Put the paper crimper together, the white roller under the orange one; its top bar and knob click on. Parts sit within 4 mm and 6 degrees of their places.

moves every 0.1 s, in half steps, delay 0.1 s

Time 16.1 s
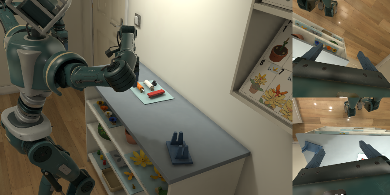C529 R486649537499600500432499574110e484607463 L384664656500600501433499574110e309607655

hold
B500499497
B500497491
B501493482
B501490472
B501487463
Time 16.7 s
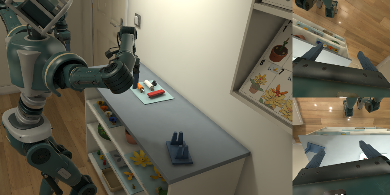C529 R487649530499600500436499577110e481607456 L392664654500600501437499578110e317607657

B501484455
B501481448
B501479442
B501477436
B500475430
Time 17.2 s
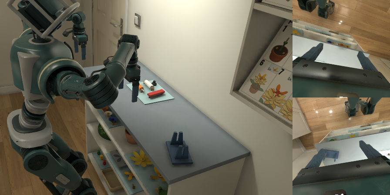C529 R488649501499600501454499589110e468607429 L421664642500600501455499589110e349607660

B500474426
B501473424
B501472422
B501472422
B500472422
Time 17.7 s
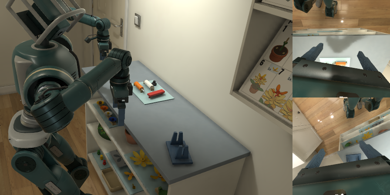C529 R480649460500600501482499598110e439607398 L457664614500600501483499598110e393607654

B500472422
B501473425
B501475429
B501476433
B501478439
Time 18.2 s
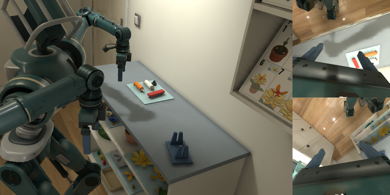C529 R461649425500600501510499599110e404607376 L482664579500600501511499599110e432607635

B501481446
B501484453
B501486461
B500489469
B500492478
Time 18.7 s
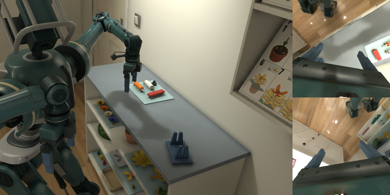C529 R445649406500600501527499596110e380607369 L493664555500600501528499596110e453607619

B500495487
hold
hold
hold
hold
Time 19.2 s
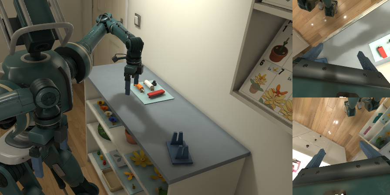C529 R442649404500600501529499596110e377607368 L493664552501600500530499595110e455607616

hold
L506508523500486500460
L513514544500472500460
L513516544500472500460
L510514535500476500460e490562517
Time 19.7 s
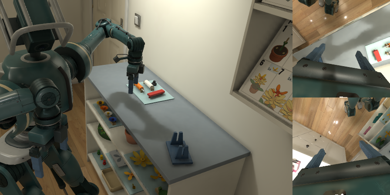C529 R442649404500600501529499596110e377607368 L496666559501600500515500599089e453618621

L509512531502478500462e487538513
L509512533502480500500e477488504
L508512535502480500500e468460503
L511514543500472500500e462452500
L521524569500454500500
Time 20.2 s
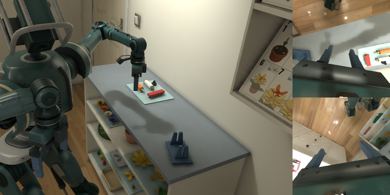C529 R442649404500600501529499596110e377607368 L498670569500600500492500600051e446616622

L526532591500442500500
L528534599500436500500
L530534600502436500500
L530534600502438500500
L530534598502436498500
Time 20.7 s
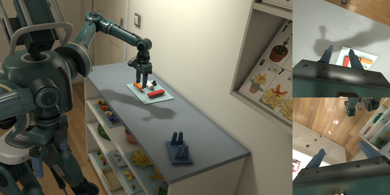C529 R442649404500600501529499596110e377607368 L506679596499600500438500578051e438607621

L528534598502436498500
L528536598500438500500
L530536598500436500500
L530536598502436500500
L530536596502438500500
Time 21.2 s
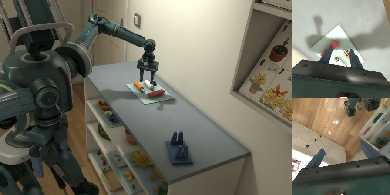C529 R442649404500600501529499596110e377607368 L513688621500600500406500533051e441610622

L530534596502438498500
L532534596502436498500
L530534592500440498500
L527530583500448498500
L523526567502456500500
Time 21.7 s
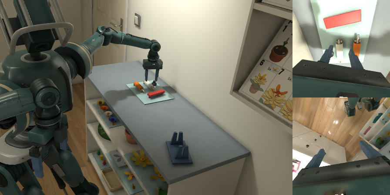C529 R442649404500600501529499596110e377607368 L522698649501600500404500471051e453630622

L515520546502468500500
L511514527500480500500
L507504511500490500500
L502502500
hold
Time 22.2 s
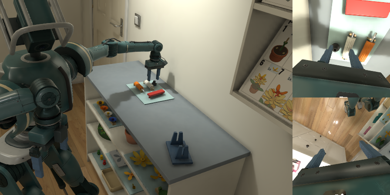C529 R442649404500600501529499596110e377607368 L524701657500600500411500454051e459641619

hold
hold
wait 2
L481502492500502500500
L464510482500502500490
L465526484
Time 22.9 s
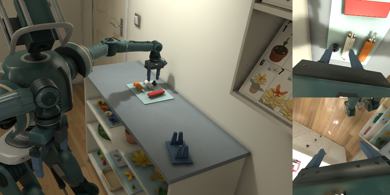C529 R442649404500600501529499596110e377607368 L521701655500600500411500455051e454633622

L483542490
L496544496
L498534500
L498516502
L500506500
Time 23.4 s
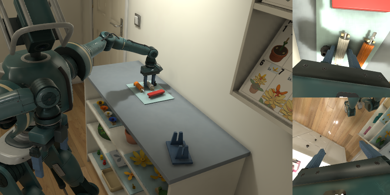C529 R442649404500600501529499596110e377607368 L518710654500600500411500455041e454633622

hold
L500500500500502500460
hold
hold
hold
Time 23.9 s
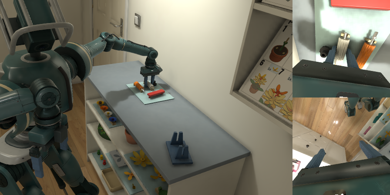C529 R442649404500600501529499596110e377607368 L518711654500600500410500456027e454633622

hold
hold
L500470500
L500440496
L504412480
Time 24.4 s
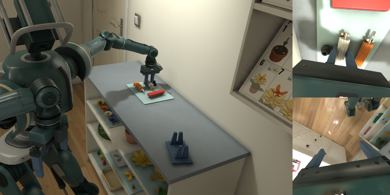C529 R442649404500600501529499596110e377607368 L518704653500600500410500456027e453629622

L508402459500502500500
L512426425500504500500
L515458393498506500500e486472500
L517482379498508500500e494492501
L519494375498508500500e504500498
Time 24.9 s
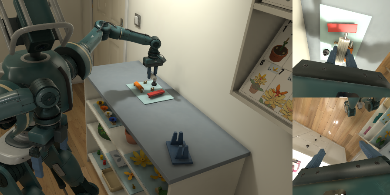C529 R442649404500600501529499596110e377607368 L522688631500600501408501460027e448618622

L517500377498508500500e514520500
L517502375498508500500e524544501
L520500373498508500500
L519502375500508502500
L519502377500506500500
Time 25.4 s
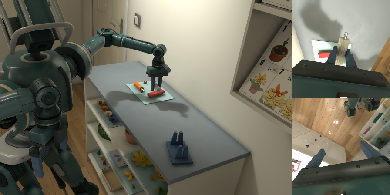C529 R442649404500600501529499596110e377607368 L526688596500600500405500468027e456637621

L521500380500506500500
L520496373500508500500e572572443
L520498373500508500500e570528447
L517500375498508500500e568510445
L517500377498508500500e567504441
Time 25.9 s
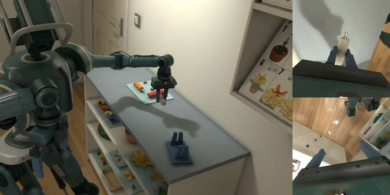C529 R442649404500600501529499596110e377607368 L532688562499600501404500474027e475655606

L519500375498508500500e567496435
L519500375498508500500e564502424
L517500375498508498500e561496420
L517500375498508498500e556496413
L517498377500508500500e551500403
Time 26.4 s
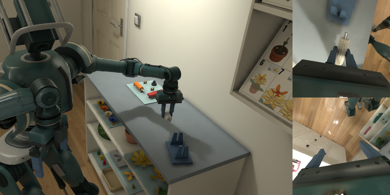C529 R442649404500600501529499596110e377607368 L537688527500600500402500481027e493655584

L517500379500508500500e543500398
L516500389498506498500
L514498403498506498500
L512500429500506500500
L507500452
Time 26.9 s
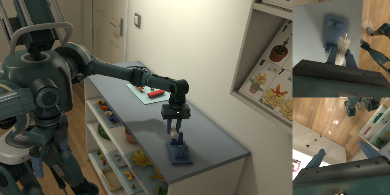C529 R442649404500600501529499596110e377607368 L541688499500600501401500487027e501654559

L502500478
hold
L500500500
L500500500
hold
hold
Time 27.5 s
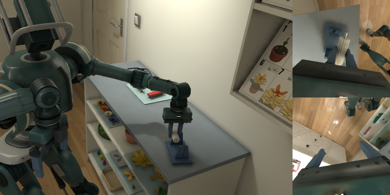C529 R442649404500600501529499596110e377607368 L541688496500600501401500488027e502653556

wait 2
L523504511
L544510519498500500500
L542522517
L529536513
L513548505
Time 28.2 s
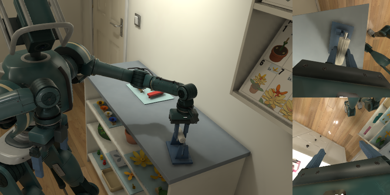C529 R442649404500600501529499596110e377607368 L550693500499600500401499488027e502654555

L504552502
L500550500
L500546500
L500538500e498510502
L500526500
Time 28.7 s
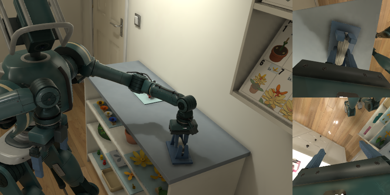C529 R442649404500600501529499596110e377607368 L550706500500600500401500488027e500659555

L500512500
hold
hold
hold
L500500500500500500524
hold
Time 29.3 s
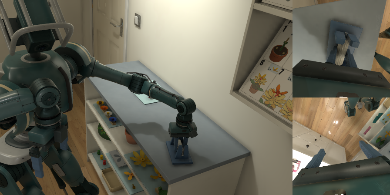C529 R442649404500600501529499596110e377607368 L550708500500600500401500488030e500659555

hold
hold
hold
hold
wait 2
L500470500
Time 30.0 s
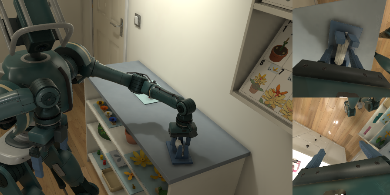C529 R442649404500600501529499596110e377607368 L550708500500600500401500488051e500659555

L500440504
L494420521498498500500
L485418545494498499500
L476444578490496499500
L465478603486492500500e465502619
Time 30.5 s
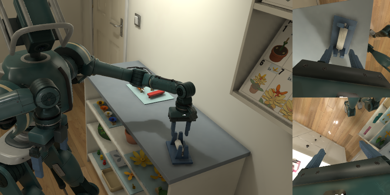C529 R442649404500600501529499596110e377607368 L547689510501600495401501486051e499655567

L462500615484492500500
L461506617484492498500
L459508616484492498500
L462508615484492498500
L462508615486492499500
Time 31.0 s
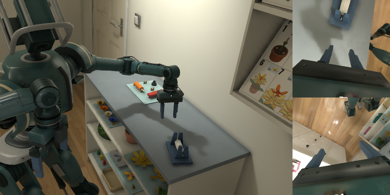C529 R442649404500600501529499596110e377607368 L536690541505598480402500478051e480654602

L462508615486492499500
L462506615484492496500
L463506617484492496500
L463506617486492497500
L463506617486492497500e421396524
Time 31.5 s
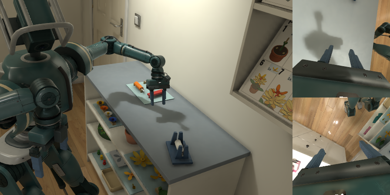C529 R442649404500600501529499596110e377607368 L526692573510594467404500471051e453631622

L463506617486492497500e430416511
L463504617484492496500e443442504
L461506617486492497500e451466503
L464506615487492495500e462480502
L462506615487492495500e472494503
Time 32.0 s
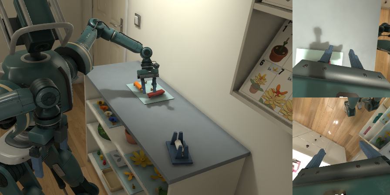C529 R442649404500600501529499596110e377607368 L516694606518588455407500463051e437616624

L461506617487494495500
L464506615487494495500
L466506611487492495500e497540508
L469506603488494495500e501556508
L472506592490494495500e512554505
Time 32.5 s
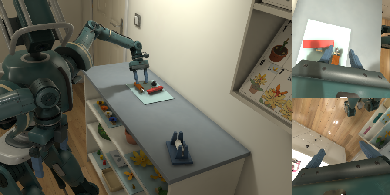C529 R442649404500600501529499596110e377607368 L505695637526579445410500457051e435624626

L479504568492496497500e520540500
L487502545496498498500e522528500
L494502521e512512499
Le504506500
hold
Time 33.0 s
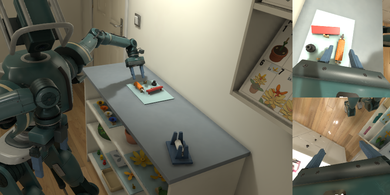C529 R442649404500600501529499596110e377607368 L502696648529577443411500455051e439630626

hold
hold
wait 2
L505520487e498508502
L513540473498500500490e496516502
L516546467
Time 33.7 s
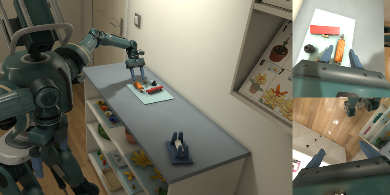C529 R442649404500600501529499596110e377607368 L503700645529576443411500455046e438632626

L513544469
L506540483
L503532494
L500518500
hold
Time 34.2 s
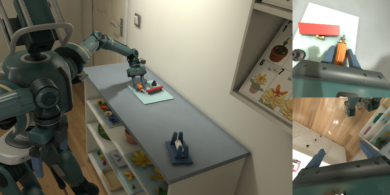C529 R442649404500600501529499596110e377607368 L505710640529576442411500455041e441634625

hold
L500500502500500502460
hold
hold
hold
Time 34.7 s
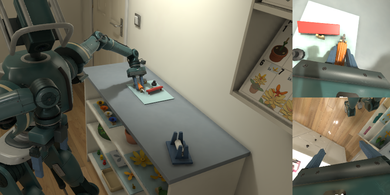C529 R442649404500600501529499596110e377607368 L505710641529576442411499455027e442634625

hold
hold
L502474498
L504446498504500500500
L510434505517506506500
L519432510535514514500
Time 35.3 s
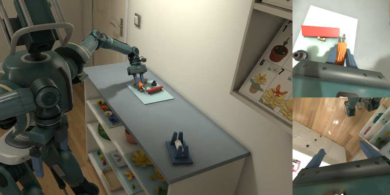C529 R442649404500600501529499596110e377607368 L506702641528579445411500455027e437631626

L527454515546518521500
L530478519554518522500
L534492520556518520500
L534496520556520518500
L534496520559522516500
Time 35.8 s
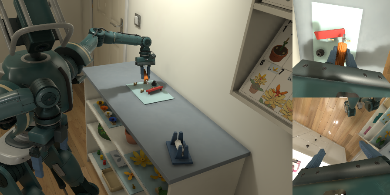C529 R442649404500600501529499596110e377607368 L513693645504599485404500471027e444630625

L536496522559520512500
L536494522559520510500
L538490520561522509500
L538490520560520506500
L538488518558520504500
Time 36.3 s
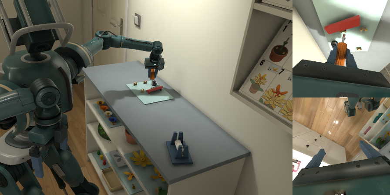C529 R442649404500600501529499596110e377607368 L522692651495593536401500488027e451632623

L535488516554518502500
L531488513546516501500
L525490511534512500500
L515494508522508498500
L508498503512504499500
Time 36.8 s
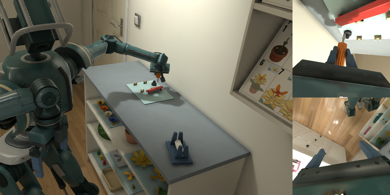C529 R442649404500600501529499596110e377607368 L532689655503566575400500503027e457637620

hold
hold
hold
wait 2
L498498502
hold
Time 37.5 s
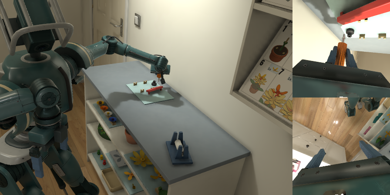C529 R442649404500600501529499596110e377607368 L532688655503563577400500504027e458637620

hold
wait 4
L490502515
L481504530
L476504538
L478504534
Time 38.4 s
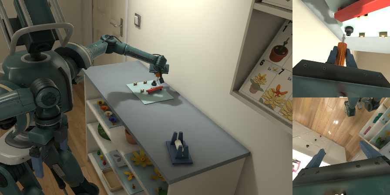C529 R442649404500600501529499596110e377607368 L529689660503563577400500504027e454635622

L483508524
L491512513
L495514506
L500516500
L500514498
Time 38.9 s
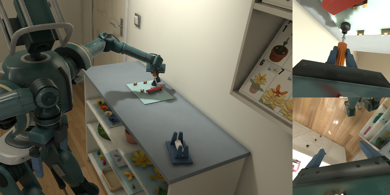C529 R442649404500600501529499596110e377607368 L526692665503563577400500504027e453634622

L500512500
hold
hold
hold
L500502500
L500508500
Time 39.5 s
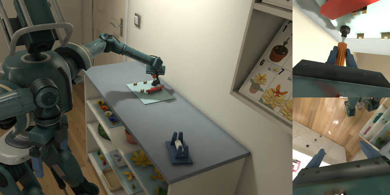C529 R442649404500600501529499596110e377607368 L526694665503563577400500504027e454635622

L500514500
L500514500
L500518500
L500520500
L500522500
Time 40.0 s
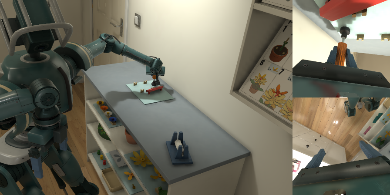C529 R442649404500600501529499596110e377607368 L526695665504562578400501504027e454635622

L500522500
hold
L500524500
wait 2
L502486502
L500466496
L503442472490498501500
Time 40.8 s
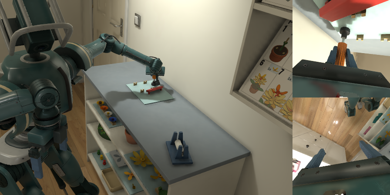C529 R442649404500600501529499596110e377607368 L526693665504563577400500505027e453634622

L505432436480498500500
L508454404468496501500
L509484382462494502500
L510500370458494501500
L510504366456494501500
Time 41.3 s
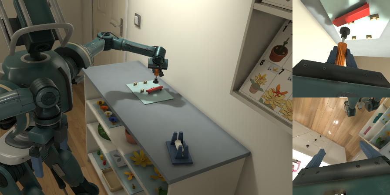C529 R442649404500600501529499596110e377607368 L528683641501581558400500501027e454634622

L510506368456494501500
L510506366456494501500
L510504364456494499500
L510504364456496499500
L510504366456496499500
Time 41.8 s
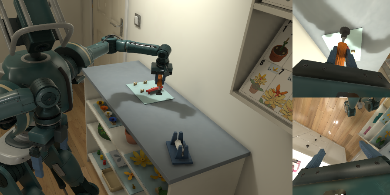C529 R442649404500600501529499596110e377607368 L531684605499598521400500497027e461637618

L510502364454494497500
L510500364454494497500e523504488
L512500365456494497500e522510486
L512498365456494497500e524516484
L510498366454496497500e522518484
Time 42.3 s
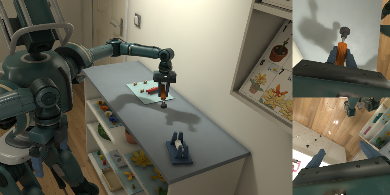C529 R442649404500600501529499596110e377607368 L534684568502598479400500492027e468640614

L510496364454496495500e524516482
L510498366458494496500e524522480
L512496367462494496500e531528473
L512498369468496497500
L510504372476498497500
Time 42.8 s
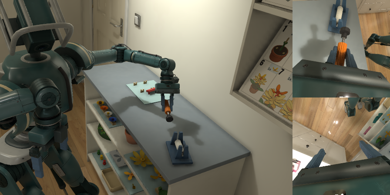C529 R442649404500600501529499596110e377607368 L537684532507583445401500488027e476647607

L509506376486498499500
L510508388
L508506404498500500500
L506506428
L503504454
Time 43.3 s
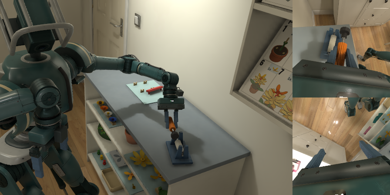C529 R442649404500600501529499596110e377607368 L540686502507578438401499487027e488654592

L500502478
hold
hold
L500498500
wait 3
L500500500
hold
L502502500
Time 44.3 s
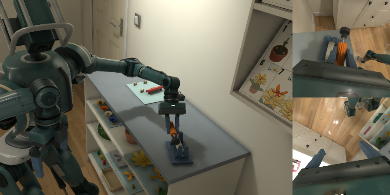C529 R442649404500600501529499596110e377607368 L540686498508578438401500487027e490655590

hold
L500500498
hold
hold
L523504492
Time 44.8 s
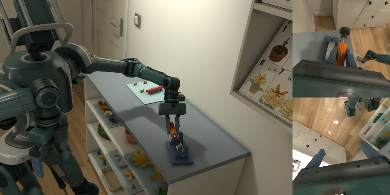C529 R442649404500600501529499596110e377607368 L541686498508578438401500487027e490655590

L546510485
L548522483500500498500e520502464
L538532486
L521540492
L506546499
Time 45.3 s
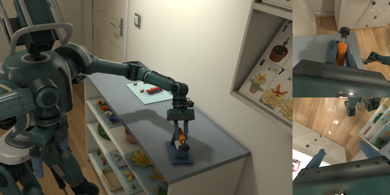C529 R442649404500600501529499596110e377607368 L551693494508578438401500488027e494657581

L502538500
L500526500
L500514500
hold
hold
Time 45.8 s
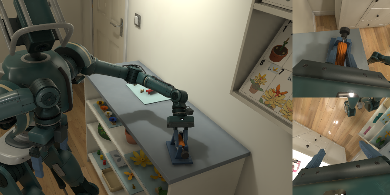C529 R442649404500600501529499596110e377607368 L551700494508578438401501487027e493660581

hold
hold
hold
L500496500
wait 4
L500498500500500500524
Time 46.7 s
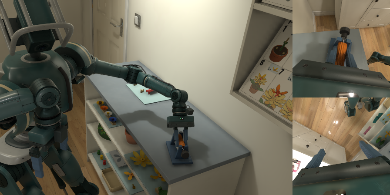C529 R442649404500600501529499596110e377607368 L551699494508578438401501487027e493659581

hold
hold
hold
hold
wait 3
L500470500
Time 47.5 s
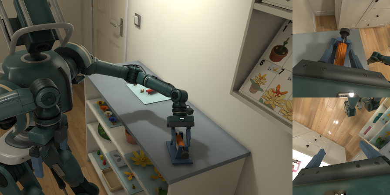C529 R442649404500600501529499596110e377607368 L551699494508578438401501487051e493659581

L497444508502502500503
L489440545506510501500
L481456586512518501500
L474478612516522502500
L471498622518526502500
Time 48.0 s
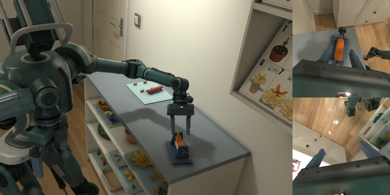C529 R442649404500600501529499596110e377607368 L548687507503582443400501496054e490652590

L470506626518528500500e464474558
L470510628518528500500
L470510630518528498500
L470512630518528498500
L470510628516528498500
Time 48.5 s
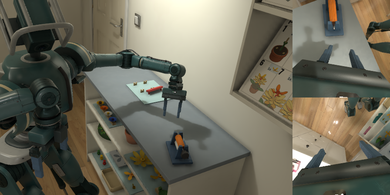C529 R442649404500600501529499596110e377607368 L540689542491590458402501522054e479646605

L472510628517526496500
L474510628517526494500
L474510630519528494500
L474510628517528494500
L474508626517526492500
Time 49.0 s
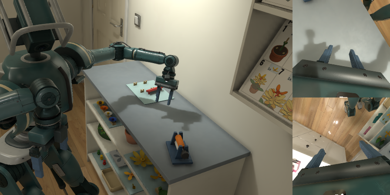C529 R442649404500600501529499596110e377607368 L533691574488596474410500544054e469642614

L474508628517526492500
L474508628515526490500
L476508626513526489500
L477508622513528489500
L480506614513526489500
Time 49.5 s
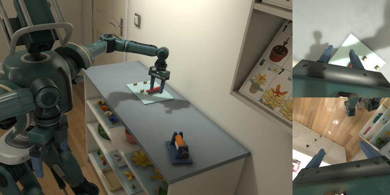C529 R442649404500600501529499596110e377607368 L525694613493599492426500567054e453633622

L481506601511522489500
L486504573507516493500
L491502549505510494500
L495502524
L499500508502500500500
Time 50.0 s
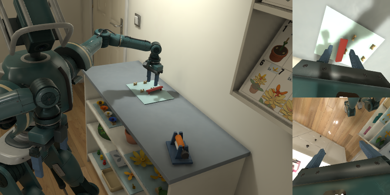C529 R442649404500600501529499596110e377607368 L521695634500600500438500578054e448629624

L500500500
hold
hold
hold
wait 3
L500510502487500489484e485502506
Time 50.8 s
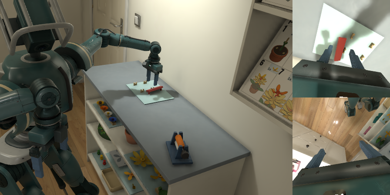C529 R442649404500600501529499596110e377607368 L521695634500600500437500578054e448629624

L500522504474502479500e473492505
L497526508467502474500e473490505
L495528510467500472500
L499520508473498475500
L499514508480500482500
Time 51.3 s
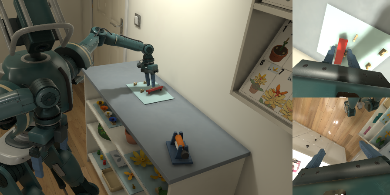C529 R442649404500600501529499596110e377607368 L520702636522594473442535574038e442628625

L500506504489500491500
hold
hold
L503516494500500500500
L507530489
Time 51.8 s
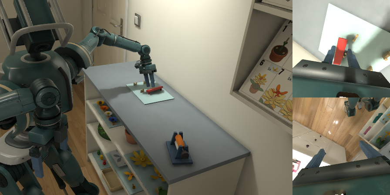C529 R442649404500600501529499596110e377607368 L521704636526591469444541572038e442628625

L509532489
L507524493
L502512496
hold
hold
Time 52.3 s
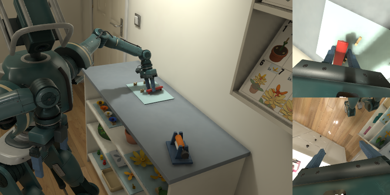C529 R442649404500600501529499596110e377607368 L522709634526591468444541572038e444630624

L500500500500500500462
hold
hold
L500500500
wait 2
L500470500
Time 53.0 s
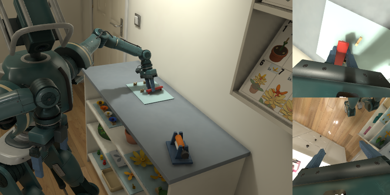C529 R442649404500600501529499596110e377607368 L522709634526591468444541572029e444630624

L502438498500502500500
L506412483500508500500
L510402461502518502500
L518424427506534503500
L527454396508548505500
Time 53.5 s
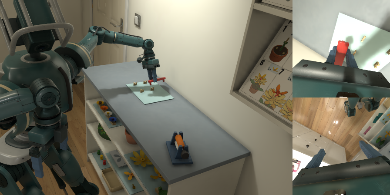C529 R442649404500600501529499596110e377607368 L524688625521592467455538580029e441627625

L533480383510556505500
L533492379510558503500
L531498381510558501500
L531500381510558501500
L533500381510556499500
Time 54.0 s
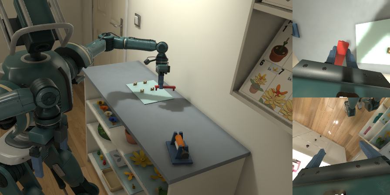C529 R442649404500600501529499596110e377607368 L533685593500596472504528596029e459636620

L535498381512556497500e584532453
L533498383512558497500e582524444
L535498383511558495500e581518436
L535500381509558493500
L535500383509556493500
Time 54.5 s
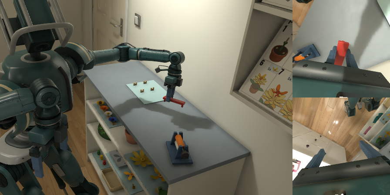C529 R442649404500600501529499596110e377607368 L543684560492599485555517582029e482643603

L537498381509556493500
L539498381507556491500
L537498381505558488500
L537498383505558488500
L536498393503552488500e538484408
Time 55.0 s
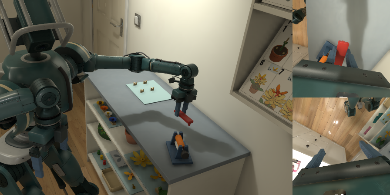C529 R442649404500600501529499596110e377607368 L553684527495600496591506541029e499644576

L532498405503546490500
L524498430501534492500
L515500451501522494500
L508500479500510496500
L503500494
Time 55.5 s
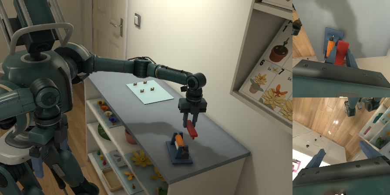C529 R442649404500600501529499596110e377607368 L559683510501600499599499513029e504641560

L500500500498500500500
hold
hold
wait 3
L481506494
L461512488
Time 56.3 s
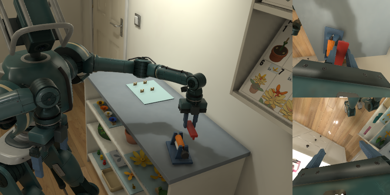C529 R442649404500600501529499596110e377607368 L558684509501600498599499513029e503642561

L457514487500500502500
L461516488
L475522491
L490526497
L496524500
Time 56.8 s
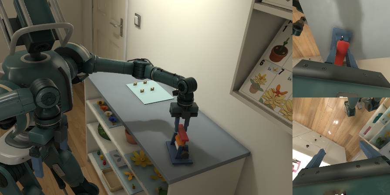C529 R442649404500600501529499596110e377607368 L549689506500600499599500513029e502646565

L498520500500498500500
L500512500
hold
hold
hold
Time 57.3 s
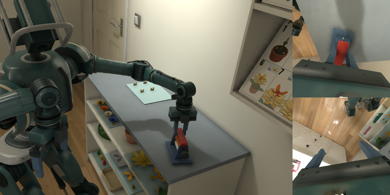C529 R442649404500600501529499596110e377607368 L549692507500600499599500514029e502647565

L498502498
L498508500
L498514500
L498516502
L498518502
L498522502
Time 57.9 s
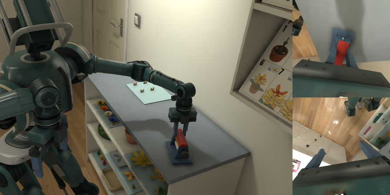C529 R442649404500600501529499596110e377607368 L549693506501600498599500514029e502648565

L498526502
L498528502
hold
L498530502
hold
hold
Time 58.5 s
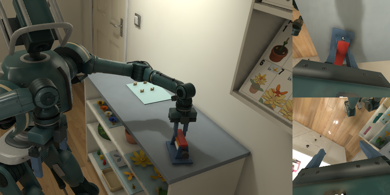C529 R442649404500600501529499596110e377607368 L549694506501600498599500514029e502648564

L500500502
L498498502
hold
hold
hold
hold
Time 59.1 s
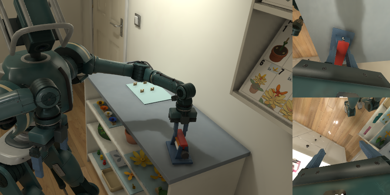C529 R442649404500600501529499596110e377607368 L549694506501600499599500514029e502648565

L498494502
hold
L498492502
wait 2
L498496502
L498498502500500502525
L498500502
L498500502500500500500
L500500500
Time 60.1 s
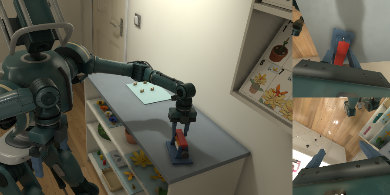C529 R442649404500600501529499596110e377607368 L549693506500600499599500514051e502648565

hold
hold
L500496500
L500476500
L500450502
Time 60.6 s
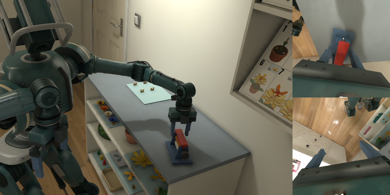C529 R442649404500600501529499596110e377607368 L549691506500600499599500514054e502647565

L497422508
L488408517
L468420539e493458544
L451440563e480456578
L446460569e473462582
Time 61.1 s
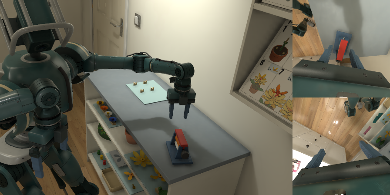C529 R442649404500600501529499596110e377607368 L542670515501600499599499514054e500637575

L451474561e472476569
L463484546e477488550
L475490531
L486496515
hold
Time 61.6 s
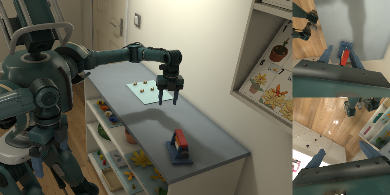C529 R442649404500600501529499596110e377607368 L533666526501600498599500514054e495633587

L500502500
hold
hold
hold
hold
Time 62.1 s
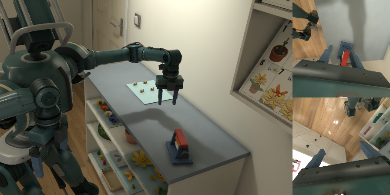C529 R442649404500600501529499596110e377607368 L533666526500600499599500514054e495633587

hold
hold
hold
hold
hold
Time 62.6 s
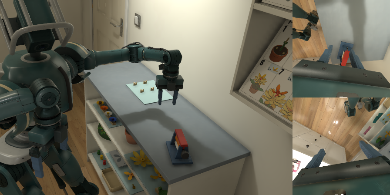C529 R442649404500600501529499596110e377607368 L533666526500600499599500514054e495633587

done
